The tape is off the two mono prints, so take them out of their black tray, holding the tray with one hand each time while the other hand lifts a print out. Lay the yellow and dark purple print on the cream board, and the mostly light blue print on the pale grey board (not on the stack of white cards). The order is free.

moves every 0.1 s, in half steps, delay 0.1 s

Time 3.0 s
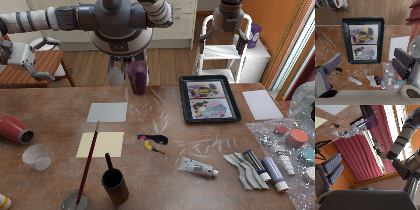C547 R409601400600507495507458591120e322600464 L552603408500600500600500501120e490558430

hold
L500502498
L499508492503498506500
L498520482507496513500e532496498
L496530467512494521500e557492498
L491536455513492528500e574490502
L484534444512492534500e592492504
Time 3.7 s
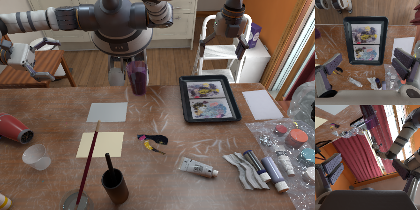C547 R409601400600507495507458591120e322600464 L552606404493600504600507503120e495558430

L477526435508492537500e604496509
L473506431502490536500e609500516
L475484431494488534500e608504522
L483460436487484531500e604508527
L492442447483482528500e593512530
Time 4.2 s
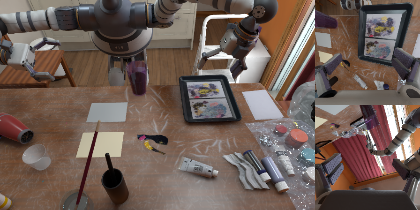C547 R409601400600507495507458591120e322600464 L547610389465593510593534512120e519558432

L502436462481482526500e579512531
L509440475481482522500e563510527
L512454485484486516500e544506521
L509472493491490511500e527506513
hold
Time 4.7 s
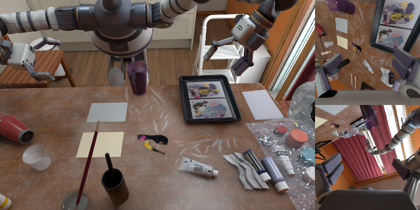C547 R409601400600507495507458591120e322600464 L547598381449586494584551518120e536561438

hold
L500500498
hold
hold
L498504498
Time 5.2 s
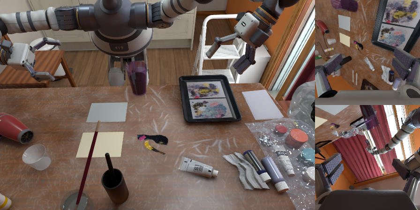C547 R409601400600507495507458591120e322600464 L548596380446584490582555519120e538562438

L495512493499498506500
L488522483498494516500
L481536474497490528500
L472546463496486538500e528528501
L463552456495480548500e536530504
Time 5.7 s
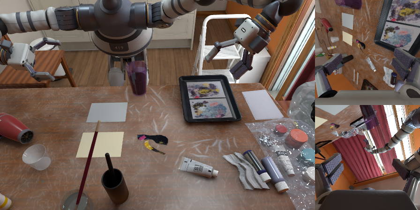C547 R409601400600507495507458591120e322600464 L545600377439578487576562521120e540564438

L454554447498472558500e542538507
L446550442501466566500e545544509
L444538440504462575500e551552514
L446522440509458581500e552554520
L454506439516454590500e553558528
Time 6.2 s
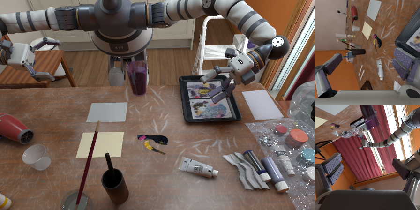C547 R409601400600507495507458591120e322600464 L534612365414542470532589533120e549574439

L466488442524452595500e557560534
L483470450528454596500e558560545
L499454458534458598500e556560554
L515442469538464599500e554558560
L530432483540470599500e551556568
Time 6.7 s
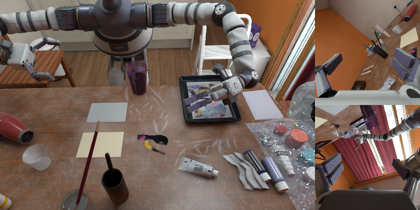C547 R409601400600507495507458591120e322600464 L527608352421484441450573547120e561588446

L542426499540478593500e546548573
L549430515539486585500e542546579
Re500502500 L551438530540490577500e535542586
Re500500500 L550464544543492565500e530538594
L544492555547492549500e523528599
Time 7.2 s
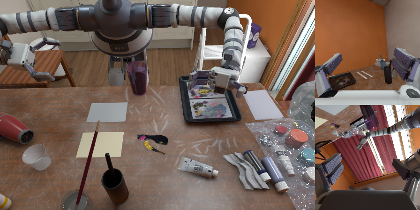C547 R409602400600507495507458591120e322600464 L536592352456461419412501547120e572600464

L535522564551494534500e517524602
L524544571552496520500
L510558574551498510500
L500562572548500501500
L491558565543502497500
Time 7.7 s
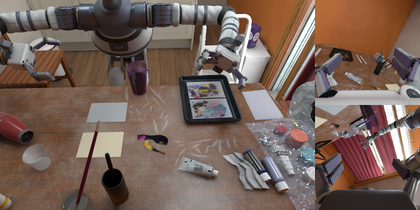C547 R409601400600507495507458591120e322599464 L544597367469488406415460533120e575607488

L486550557537502496500e497488550
Re498506500 L487540545529502495500e495454542
L489528531521502494500e495438528
L492516515e498462516
L496506504504502498500e500486504
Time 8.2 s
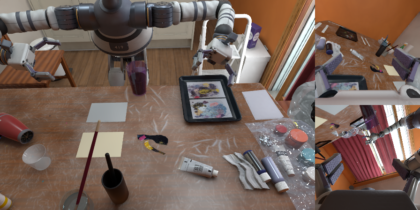C547 R409601400600507495507458591120e322600464 L542608381469515406414454521120e574604501

hold
hold
hold
R510504497494498501464 L501508508506500503464
R523506494488494503460 L502516516513502507460
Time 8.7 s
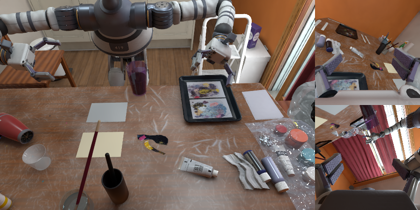C547 R409601400600507495507458591120e322600464 L542609381469517406413455521120e574602501

R537510492477488506460 L505526531523502515460
R547514489471484509460 L506532537528502519460
R556516486465484510500 L507536545532504524500
R558518484465484510460 L507538547534504524460
R558518484463484510460 L507540549536504524460
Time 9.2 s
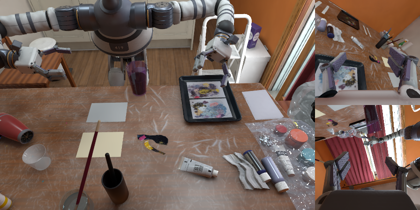C547 R418604398599512503500476597082e326598454 L543615388465529411420441513093e573603506

R558518486463484510460 L507542549538504524460
R560516486463484510460 L507540547538504524460
R558516486465484510476 L509540547536504524460
R558518484465482510500 L509540547536504524460
R558518484463484510500 L507540547536504524460e497494508
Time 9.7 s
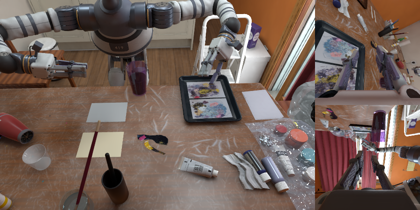C547 R432608394597522512486506599018e335596441 L545624400455545423434425495040e571604512

R560518484463484510500 L507540549538504522500e497488506
R558516484463484510500 L509540549536504522500
R558518484462484512500 L507540547536504522500
R558514484463484510500 L507536543534502522500
R558518484463484510500 L506530535526502517500
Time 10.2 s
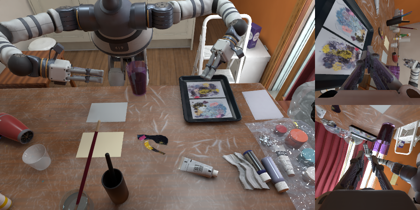C547 R446612391592535518470534589018e346594429 L546633412443555439449418474000e570603514

R558518484463484510500 L505522525519502512500
R558518484463484510500 L503512512511502507500
R558518484465484510500
R556518484463484510500
R556518484463484510500
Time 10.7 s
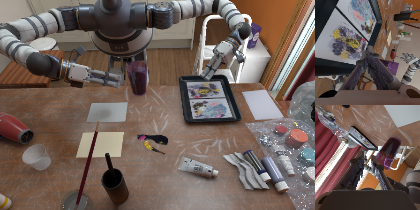C547 R460617387586548519454555570018e360590421 L547638417437557447457418463000e570603514

R558518484463484510500
R558516484463484510500
R558516484463484510500
R556516482463484510500e562494487
R556518482463484510500
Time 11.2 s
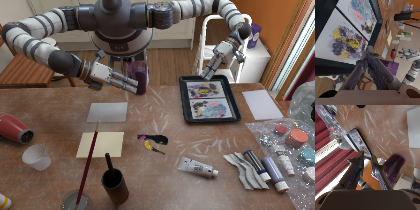C547 R474621383579560514441568542018e375587416 L547638417437557447456418463000e570603514

R558518482463484510500
R562518485463484510500
R566522485465484510500
R577536492467486508500
R590550502473490505500
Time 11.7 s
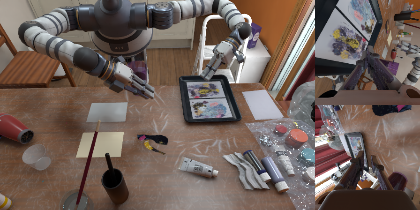C547 R489626379572569506431571512018e392586414 L547638417437557447456418463000e570603514

R595560514481494504500
R589560518
R570550518e562532507 Le500500502
R549536513
R525518507
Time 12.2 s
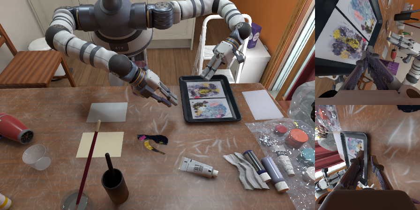C547 R509638382569572501428569498018e412591416 L547638417437557448456418463000e570603513

hold
hold
hold
hold
R508510499 L496518496
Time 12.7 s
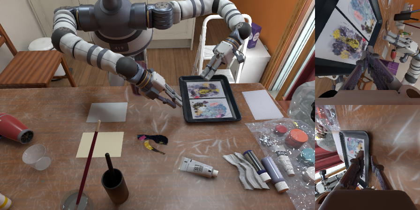C547 R513640383569572501428569498018e414593417 L547638417437557447456418463000e570603514

R518520500 L495536493
R526530499 L493550489
R528530499 L493550491
R524526501 L495542493
R518520500 L498530498
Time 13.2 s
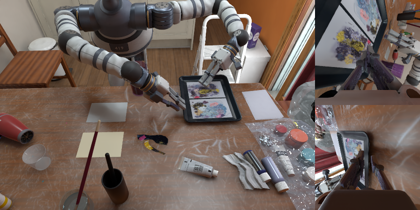C547 R517645383569572501428569498018e420597418 L546646415437557448456418463000e571604511

R510512499
L502506500
L500502500500500498500
R500500500500500500488 L500502500
hold
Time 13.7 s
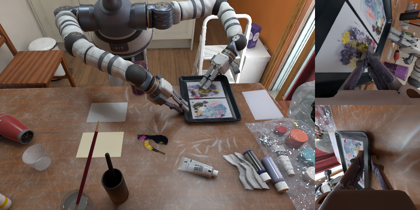C547 R519648383569572501428569498018e423599419 L546650415437557447456418463000e571604511

hold
hold
hold
hold
hold
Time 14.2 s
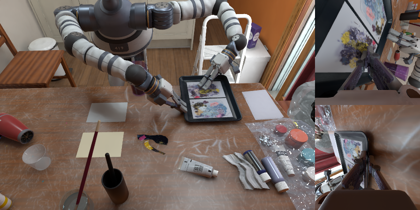C547 R519648383569572501428569498005e423599419 L546650415437557447456418463000e571604511

hold
L514502500
L530502501
L544502501e503496492
L548504501
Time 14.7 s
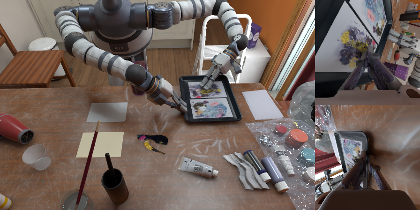C547 R519648383569572501428569498005e423599419 L548649415437557447456418463000e571605511

L548504499
L548504499
L544504501
L540502500
L526486501
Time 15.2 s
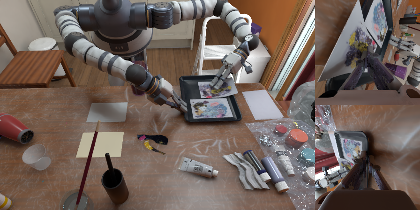C547 R519648383569572501428569498005e423599419 L559650415437557447456418464000e572605508

L514464502500500500510
R498500500 L514436504500500500507
L525422509500500500517
L556434518500500502500
L583460529498500504525
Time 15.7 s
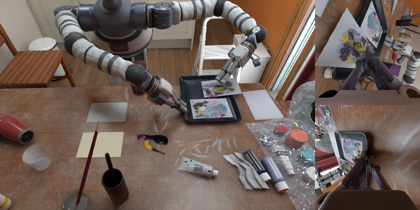C547 R519648383569572501428569498005e423599419 L564639416437557447456418463003e572604508

L599480533
L597486533498500504526
L578490527
L556494518
L529498509
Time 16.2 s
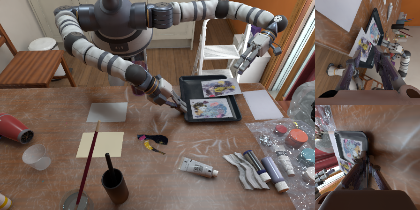C547 R519648383569572501428569498005e423599419 L585633424436554446458416465034e574605502

hold
hold
hold
L500522498500502500500
L498542496498504500500
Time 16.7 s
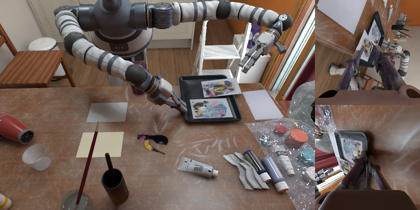C547 R519648383569572501428569498005e423599419 L589632425436555446458416465034e574604499

L493558491498504500500
L487560487500504500500e499498488
L476546479
L469528472
L465510472
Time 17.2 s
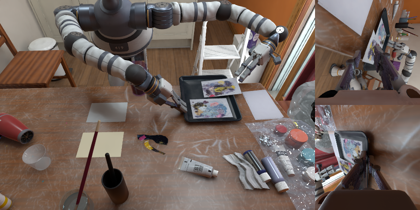C547 R519648383569572501428569498005e423599419 L586644422434554448458416466034e575605497

L468502476
L479492486
L493484493
L500486498
hold
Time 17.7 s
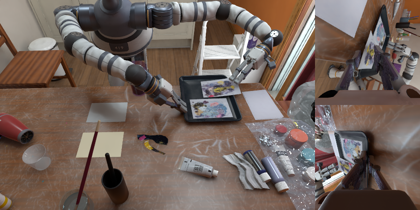C547 R519648383569572501428569498005e423599419 L580645417434555448457416466034e574605498

hold
L500500500500500500466
hold
hold
hold
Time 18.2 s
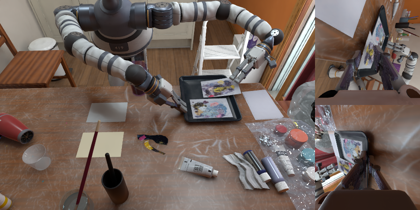C547 R519648383569572501428569498005e423599419 L580644417434555448457416466034e574605498

hold
hold
hold
hold
L500478502
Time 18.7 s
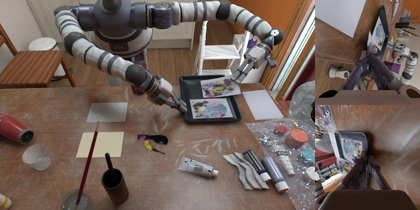C547 R519648383569572501428569498005e423599419 L580644417434555448457416466001e574605498

L500456504
L499428508
L499410510498502502500
L499400510
L499404510498502504500
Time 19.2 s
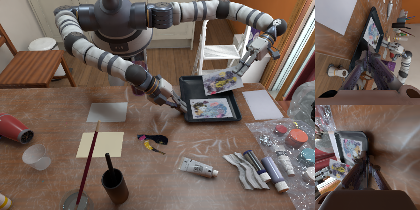C547 R519648383569572501428569498005e423599419 L580632418434555448457416466001e574604500

L499422508
L499440506
L500468502500500502500
hold
hold
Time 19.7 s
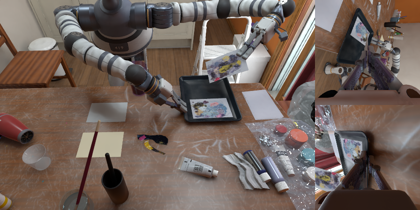C547 R519648383569572501428569498005e423599419 L580615420433554448458416467001e574603498

hold
hold
hold
hold
hold
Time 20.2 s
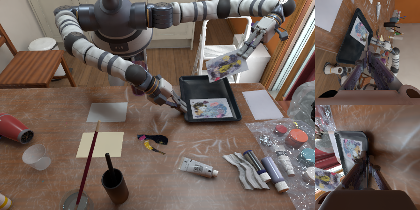C547 R519648383569572501428569498005e423599419 L580614420433553448458415467001e574603498

hold
hold
hold
R500500500500500500512
hold
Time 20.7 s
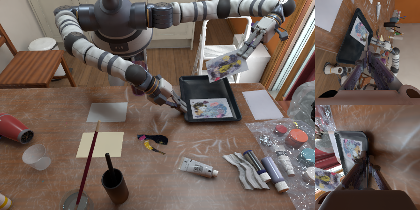C547 R519648383569572501428569498005e423599419 L580614420433553448458415467001e574603498

hold
hold
hold
hold
hold
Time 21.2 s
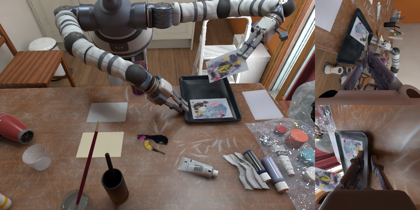C547 R519648383569572501428569498018e423599419 L580614420433553448458415467001e574603498

R492490499 L489500491
R480474500 L472500479
R458456495 L450500460
R441444492500500500500 L432500444
R421436483e417458483 L417502433
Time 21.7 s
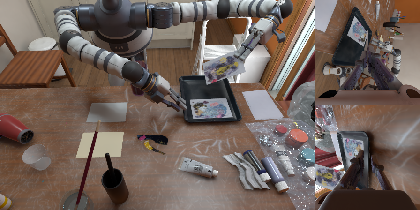C547 R515644382569572500428569498018e418595418 L576615416433553448458415467001e574603498

R412434480500500500500e413462486 L411502428
R401440481500502498500 L409502428
R395450487498504498500 L408502426
R388464496496508496500 L408502426
R385478506495510493500 L410502426
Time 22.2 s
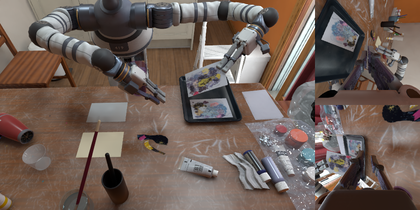C547 R494629379570571497429570499018e396585415 L555615399433554448458416467001e575603492

R382490513495514493500e368480526 L408502426
R381498517495514493500 L408502426
R381500517495514493500 L405502427
R381500517493514493500 L403504431
R383500517493514493500 L400502435
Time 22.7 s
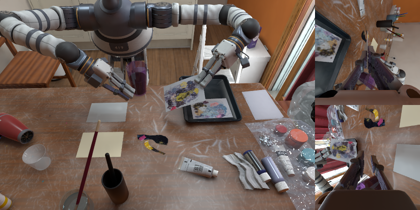C547 R466626381574566485434575502018e365579422 L533616382433554449458416467001e575602477

R381500517493516493500e392512571 L398504439e482504428
R384502515495516493500 L396504442498498500500
R392500514495514493500 L395506448
R412500515495510493500 L393502452
R432502511496508496500 L390504454
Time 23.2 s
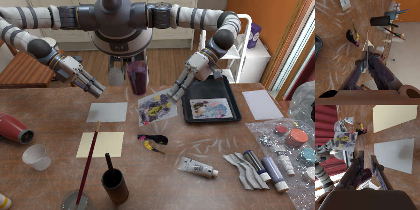C547 R439626385575559471440579506018e340581439 L509617367433554448458416467001e570601459

R461502506 L390506454
L390506454
R496500500 L390508456
L394514458
L405528466
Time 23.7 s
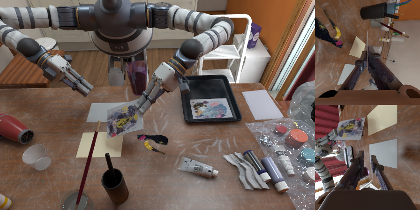C547 R430626386575557467441581507018e333585446 L482619356433554448458416467001e559599441

L420544473e453512453
L443560486e467524468
L464570496
L481578504
L489578505
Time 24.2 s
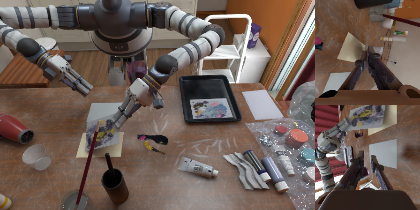C547 R430626386575557468441581507018e333584446 L465630351434553448458415467001e550602431

L493568505
L496556504
L498544502
L500536500
L500524500
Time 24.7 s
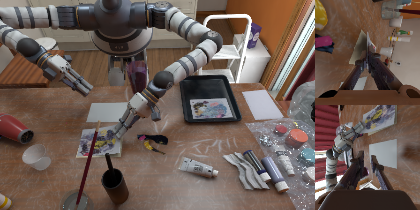C547 R430626386575557468441581507018e333585446 L463645352433553447458415467001e549608430

hold
hold
hold
L500500500500500500513
hold
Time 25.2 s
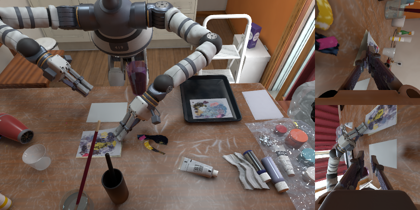C547 R430626386575557468441581507018e333585446 L463648352434553447458415467001e549609430

hold
hold
hold
hold
L506500503
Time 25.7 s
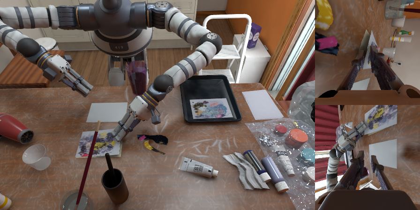C547 R430626386575557468441581507018e333585446 L463648352434553447458415467014e549609430

L517498510
R506500499 L532494520
R525500497502498502500 L543484529
R547500493504494504500 L547468529
R576500488506490505500e559478440 L546438523
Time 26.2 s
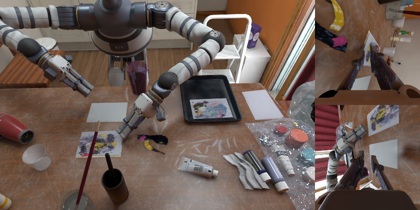C547 R431626386575558468441580507018e335584445 L469647355434553447458415467014e553608434

R598502485505486507500e578480426 L550418520
R612502484507486507500e593484422 L566424523502502500500
R616500485507484509500 L583446531502506500485
R618500485507486507500 L596478539502508498500
R618500485507486507500 L602500543502508498500
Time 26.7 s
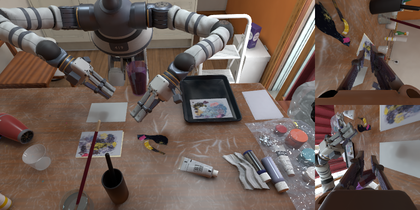C547 R454626383574564480436576504018e354579428 L483632361433553448458415467015e563603445

R619500483507486507500 L606512546502508498500
R619500483507484507500e626518455 L608512544502508498500
R618506487507486507500e625530465 L606514542502510498500
R617514493505488507500 L606512544502510498500
R615526500504492504500 L606514544502508498500
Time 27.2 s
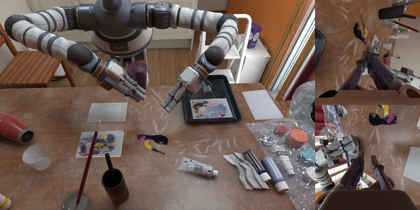C547 R482627379571570495430571501018e383582416 L508633372431555452455416469000e571605462

R610538508502494502500 L606512544502508498510
R601550515 L606514544502508498506
R587552518 L606514544502508498500
R565544515 L602514541502508498500
R541530511 L591512536502508498491
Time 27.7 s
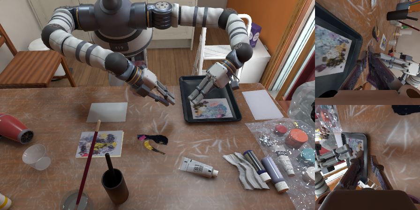C547 R507636381569572501428569499018e410590416 L533636382429556457452417471009e575604475

R520516504 L569508528
R508506501500500500500 L546506519
L523504511500502498500
R500500500
hold
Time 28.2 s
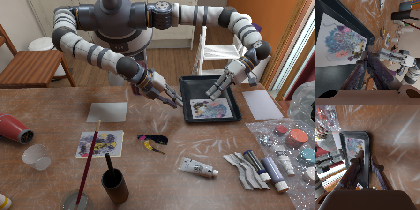C547 R513640383570572500428570499018e415593417 L548637389428557460450418473000e575604477

hold
R508510499 L496518498
R516520500 L492536495
R524530501 L489552493
R526530501 L489552493
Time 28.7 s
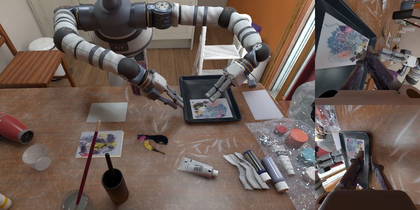C547 R514641383570572500428570499018e417594417 L548640389428557461450418473000e575605477

R522526500 L492544495
R516520500 L498532498
R508512499 L500516500
hold
hold
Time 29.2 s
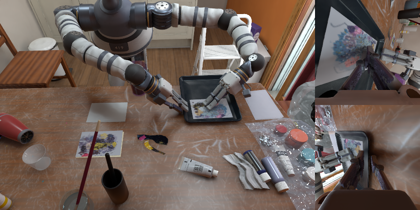C547 R519648383570572500428570499018e422599419 L546650387428557461450418473000e575606475

R500500498500500500488
hold
R502500500
hold
hold
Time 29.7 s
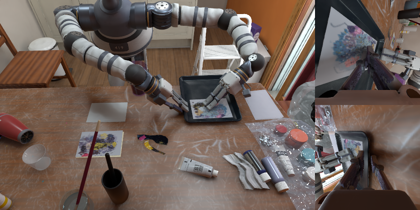C547 R519648383570572500428570499018e423599419 L546650387428557460450418473000e575606475

hold
hold
hold
hold
L500504520
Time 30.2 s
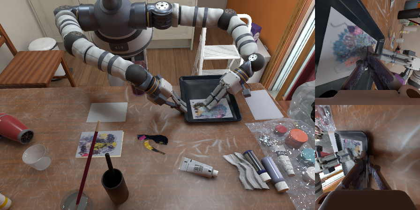C547 R519648383569572500428569499005e423599419 L547650387428557460450418473000e575606475

L500504538
L500504556
L499504562502500500500
L499506564
L501506564
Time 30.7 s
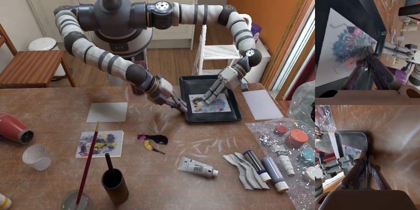C547 R519648383569572500428569499005e423599419 L546650396428557460450418473000e575604484

L507504561e497484550
L516504556e495482542
L530504537
L540506518
L546504505502498498500
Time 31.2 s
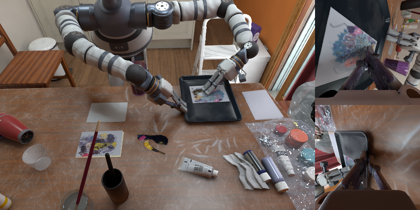C547 R519648383570572500428570499005e423599419 L549650409428557460450418473000e575601495

L542504501502492498500
L534504500502488498500
L526504501500484498500
L520504502500482498500
L518504502500480498500
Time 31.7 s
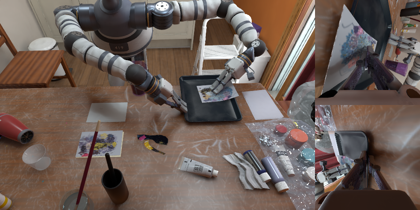C547 R519648383570572500428570499005e423599419 L557650409431557456452418469000e575601496

L518504502502482500500
L518504502502482500500
L518504502500482498500
L516502502500484498500
L512486501
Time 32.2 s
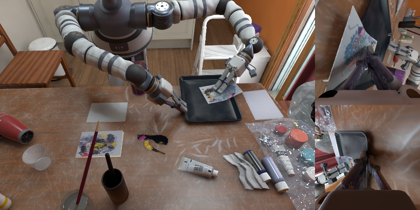C547 R519648383570572500428570499005e423599419 L561650410438557446457418463000e574599502

L508464501500496498510
L514434502500498500507
L528422505500500500517
R500500500 L559436508500500502500
L589460514498500504526
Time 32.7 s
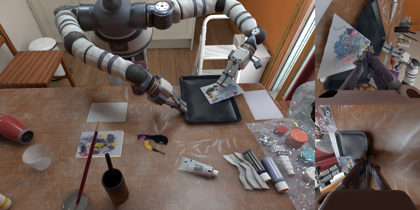C547 R519648383570572500428570499005e423599419 L565639410441557443458418460003e573598505

L603478517
L603486517498500504521
L579492513498500502500
L555496508
L530498503
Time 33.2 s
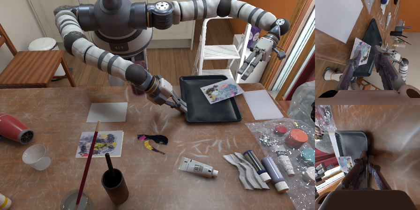C547 R519648383569572500428569499005e423599419 L586633414439555442461416462034e575601496

L512500501500500500500
hold
hold
hold
L500520498
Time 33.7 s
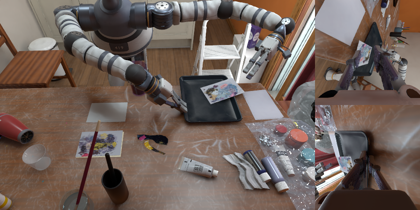C547 R519648383570572500428570499005e423599419 L590633415439554442461416462034e575601493

L498542498
L493560493
L487562489
L478546480
L471526473
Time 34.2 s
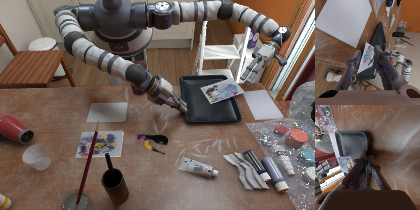C547 R519648383570572500428570499005e423599419 L589642413439554442461416463034e575602492

L467510470
L471502473
L482492482
L493486493
L500488500
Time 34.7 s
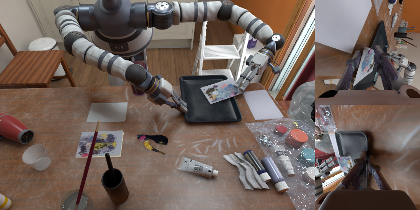C547 R519648383569572500428569499005e423599419 L582645407439554442461416462034e575603492

L502494502
hold
L500500500500502500466
hold
hold
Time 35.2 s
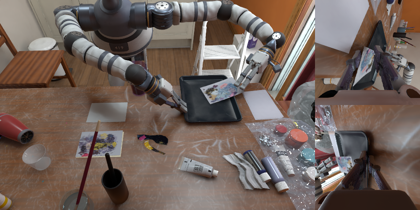C547 R519648383570572500428570499005e423599419 L582644407439554442461416462034e575603492

hold
hold
hold
hold
hold
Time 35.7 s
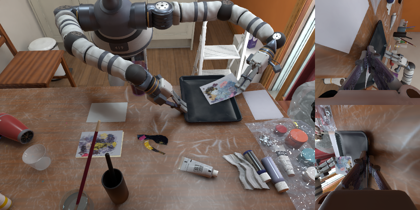C547 R519648383570572500428570499005e423599419 L582644407439554443460416463001e575603492

L500478502
L500456504
L499426508
L499410508498500502500
L499402510
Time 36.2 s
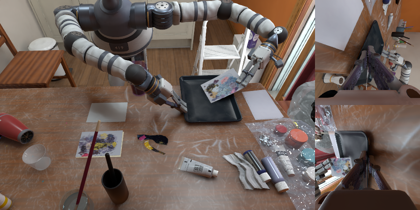C547 R519648383570572500428570499005e423599419 L582636408439555442460416462001e575602494

L499404510
L499420508
L500442504498500504500e501490490
L500468502
hold
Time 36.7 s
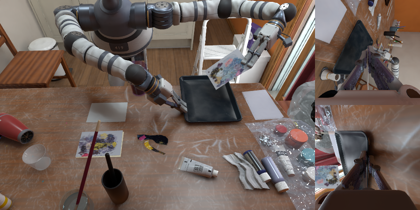C547 R519648383570572500428570499005e423599419 L582617410439554442461416463001e575601494

hold
hold
hold
hold
hold
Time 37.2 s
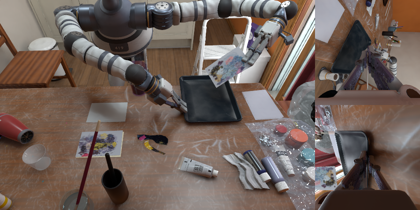C547 R519648383569572500428569499005e423599419 L582614410438553441462415464001e575600494

hold
hold
R500500500500500500512
hold
hold
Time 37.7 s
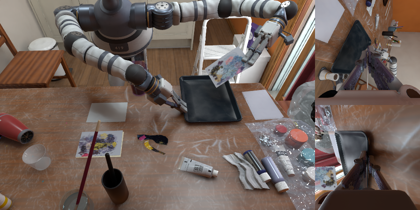C547 R519648383569572500428569499005e423599419 L582614410438553441462415464001e575600494

hold
hold
hold
R496494500 L492500495500502500500
R484480500 L477500485500504500500
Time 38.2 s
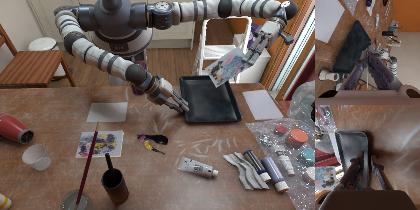C547 R519648383569572500428569499018e423599419 L582614410438553441462415464001e575600494

R466462498 L455500473500508500500
R445446492e435462483 L432502458500510500500
R427436486e422460481 L413502448500512500500
R412432480500500500500 L402502441500514500500
R402434479500500500500 L398502439500516500500
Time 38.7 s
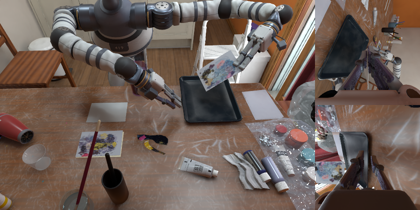C547 R510639381570572499428570499018e412592416 L570615403435553446459415466001e575600491

R393444484500502498500 L398502439498516500500
R388456492498504498500 L398504437498516502500
R381468501498506498500e378476511 L396502436498514502500
R381478507496506496500 L398502439500514502500
R380486511496508496500 L396502442500514500500
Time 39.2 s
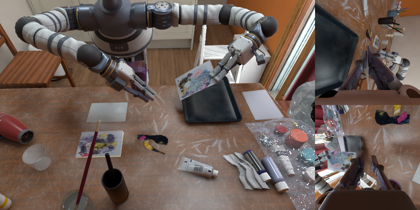C547 R484626379571570495430571500018e386582416 L546615388428553455455415472001e575602478

R378488513496508496500 L391504446500514500500
R380488515496510496500 L390504454498510500500
R380488515496510496500e389506554 L389504464498508500500
R380488515496508496500e395518559 L384504475498506500500
R378490513496508496500e400526566 L381504483
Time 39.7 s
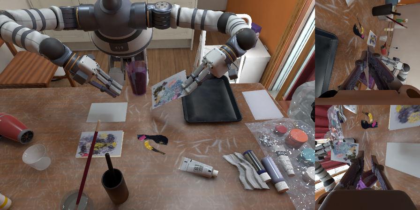C547 R456622382574566486433574503018e357580426 L520616376424553463452415476001e571604462

R378490513496508496500e408526572 L380506493500502502500
R380490513496510496500e415530577 L381506499
R380488513496510498500 L381506505
R378490513496510498536 L383508505e477504457
R378488513494508495500 L385510506e471506451
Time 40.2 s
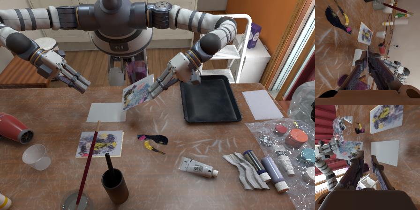C547 R427620385575562477437577505018e334586444 L492618374423553465452415477001e567604452

R380488513494508495540 L391520506
R386490512496508496540 L405536506
R398490511496508496540 L427552508
R421494507498506498540 L453570507
R445496504498504500540 L473578509
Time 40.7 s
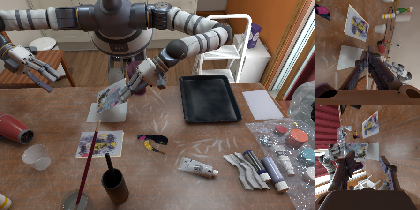C547 R399617388576558469441580506070e323595463 L467624375423553465452415477001e560605441

R474498501500502500537 L487578507
L491572507
L496562504
R500500500 L500550502
L502542500
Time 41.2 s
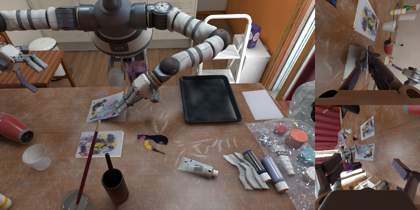C547 R392616388575557467442581506120e322597468 L463642377423553464452415478001e559611441

L500530500
L500518500
hold
hold
hold
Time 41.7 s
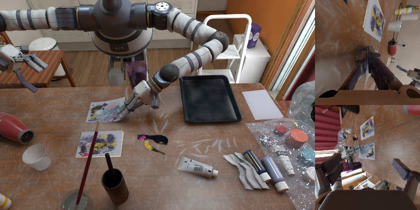C547 R392616388575557467442581506120e322597468 L463648377423553464452415477001e559614441

L500500500500500500513
hold
hold
hold
hold
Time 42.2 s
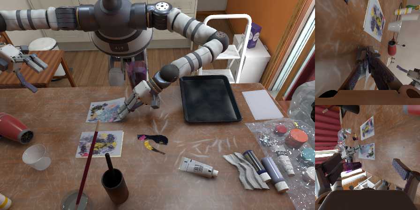C547 R392616388575557467442581506120e322597468 L463648377423553464452415477003e559614441

hold
L506498503
L521498508
L539492514
L552480518
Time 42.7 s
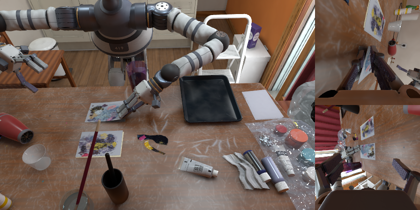C547 R392616388575557467442581506120e322597468 L464648377423553464452415477015e560614442

L557458516500500500509
L553428508
L550404503500498498531
L550392499500494498500
L556394500500490496540
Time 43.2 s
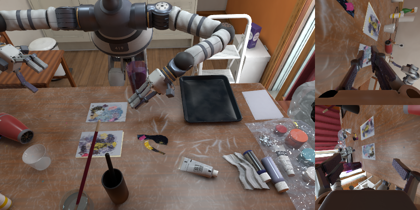C547 R392616388575557467442581506120e322597468 L477636380424553463452415477026e567608451

L564396499500484496533
L568402499501482494540
L568404499501480494530
L561416499500482496530
L546434499500486496500
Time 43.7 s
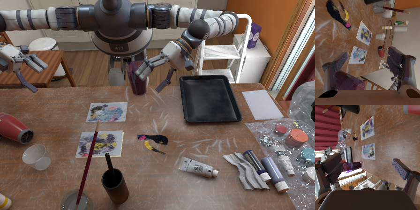C547 R392616389575557467442581506120e322597468 L491614381430556455452417472100e570600459

L530458499500490498500
L516478500
L506492499
hold
hold
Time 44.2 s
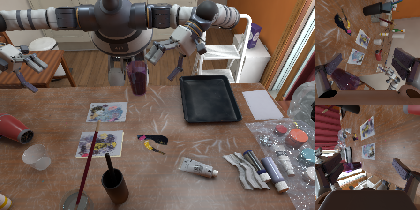C547 R392616389575557467442581506120e322597468 L499602381435557449453418467120e571597461

hold
hold
hold
hold
hold
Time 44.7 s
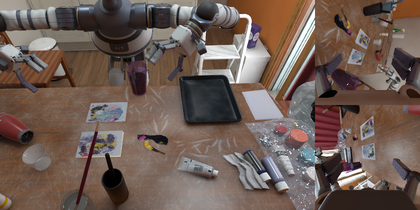C547 R392616388575557467442581506120e322597468 L499602380435557449453418467120e571597461

hold
hold
hold
hold
hold
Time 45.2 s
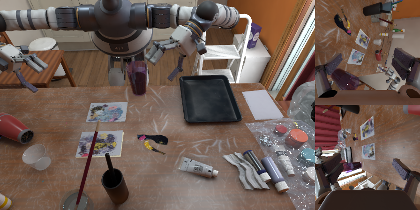C547 R392616388575557467442581506120e322597468 L499602380435557449453418468120e571597461

hold
hold
hold
hold
hold
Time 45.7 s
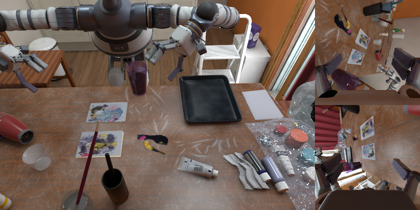C547 R392616388575557467442581506120e322597468 L499602380435557449453418468120e571597461

done
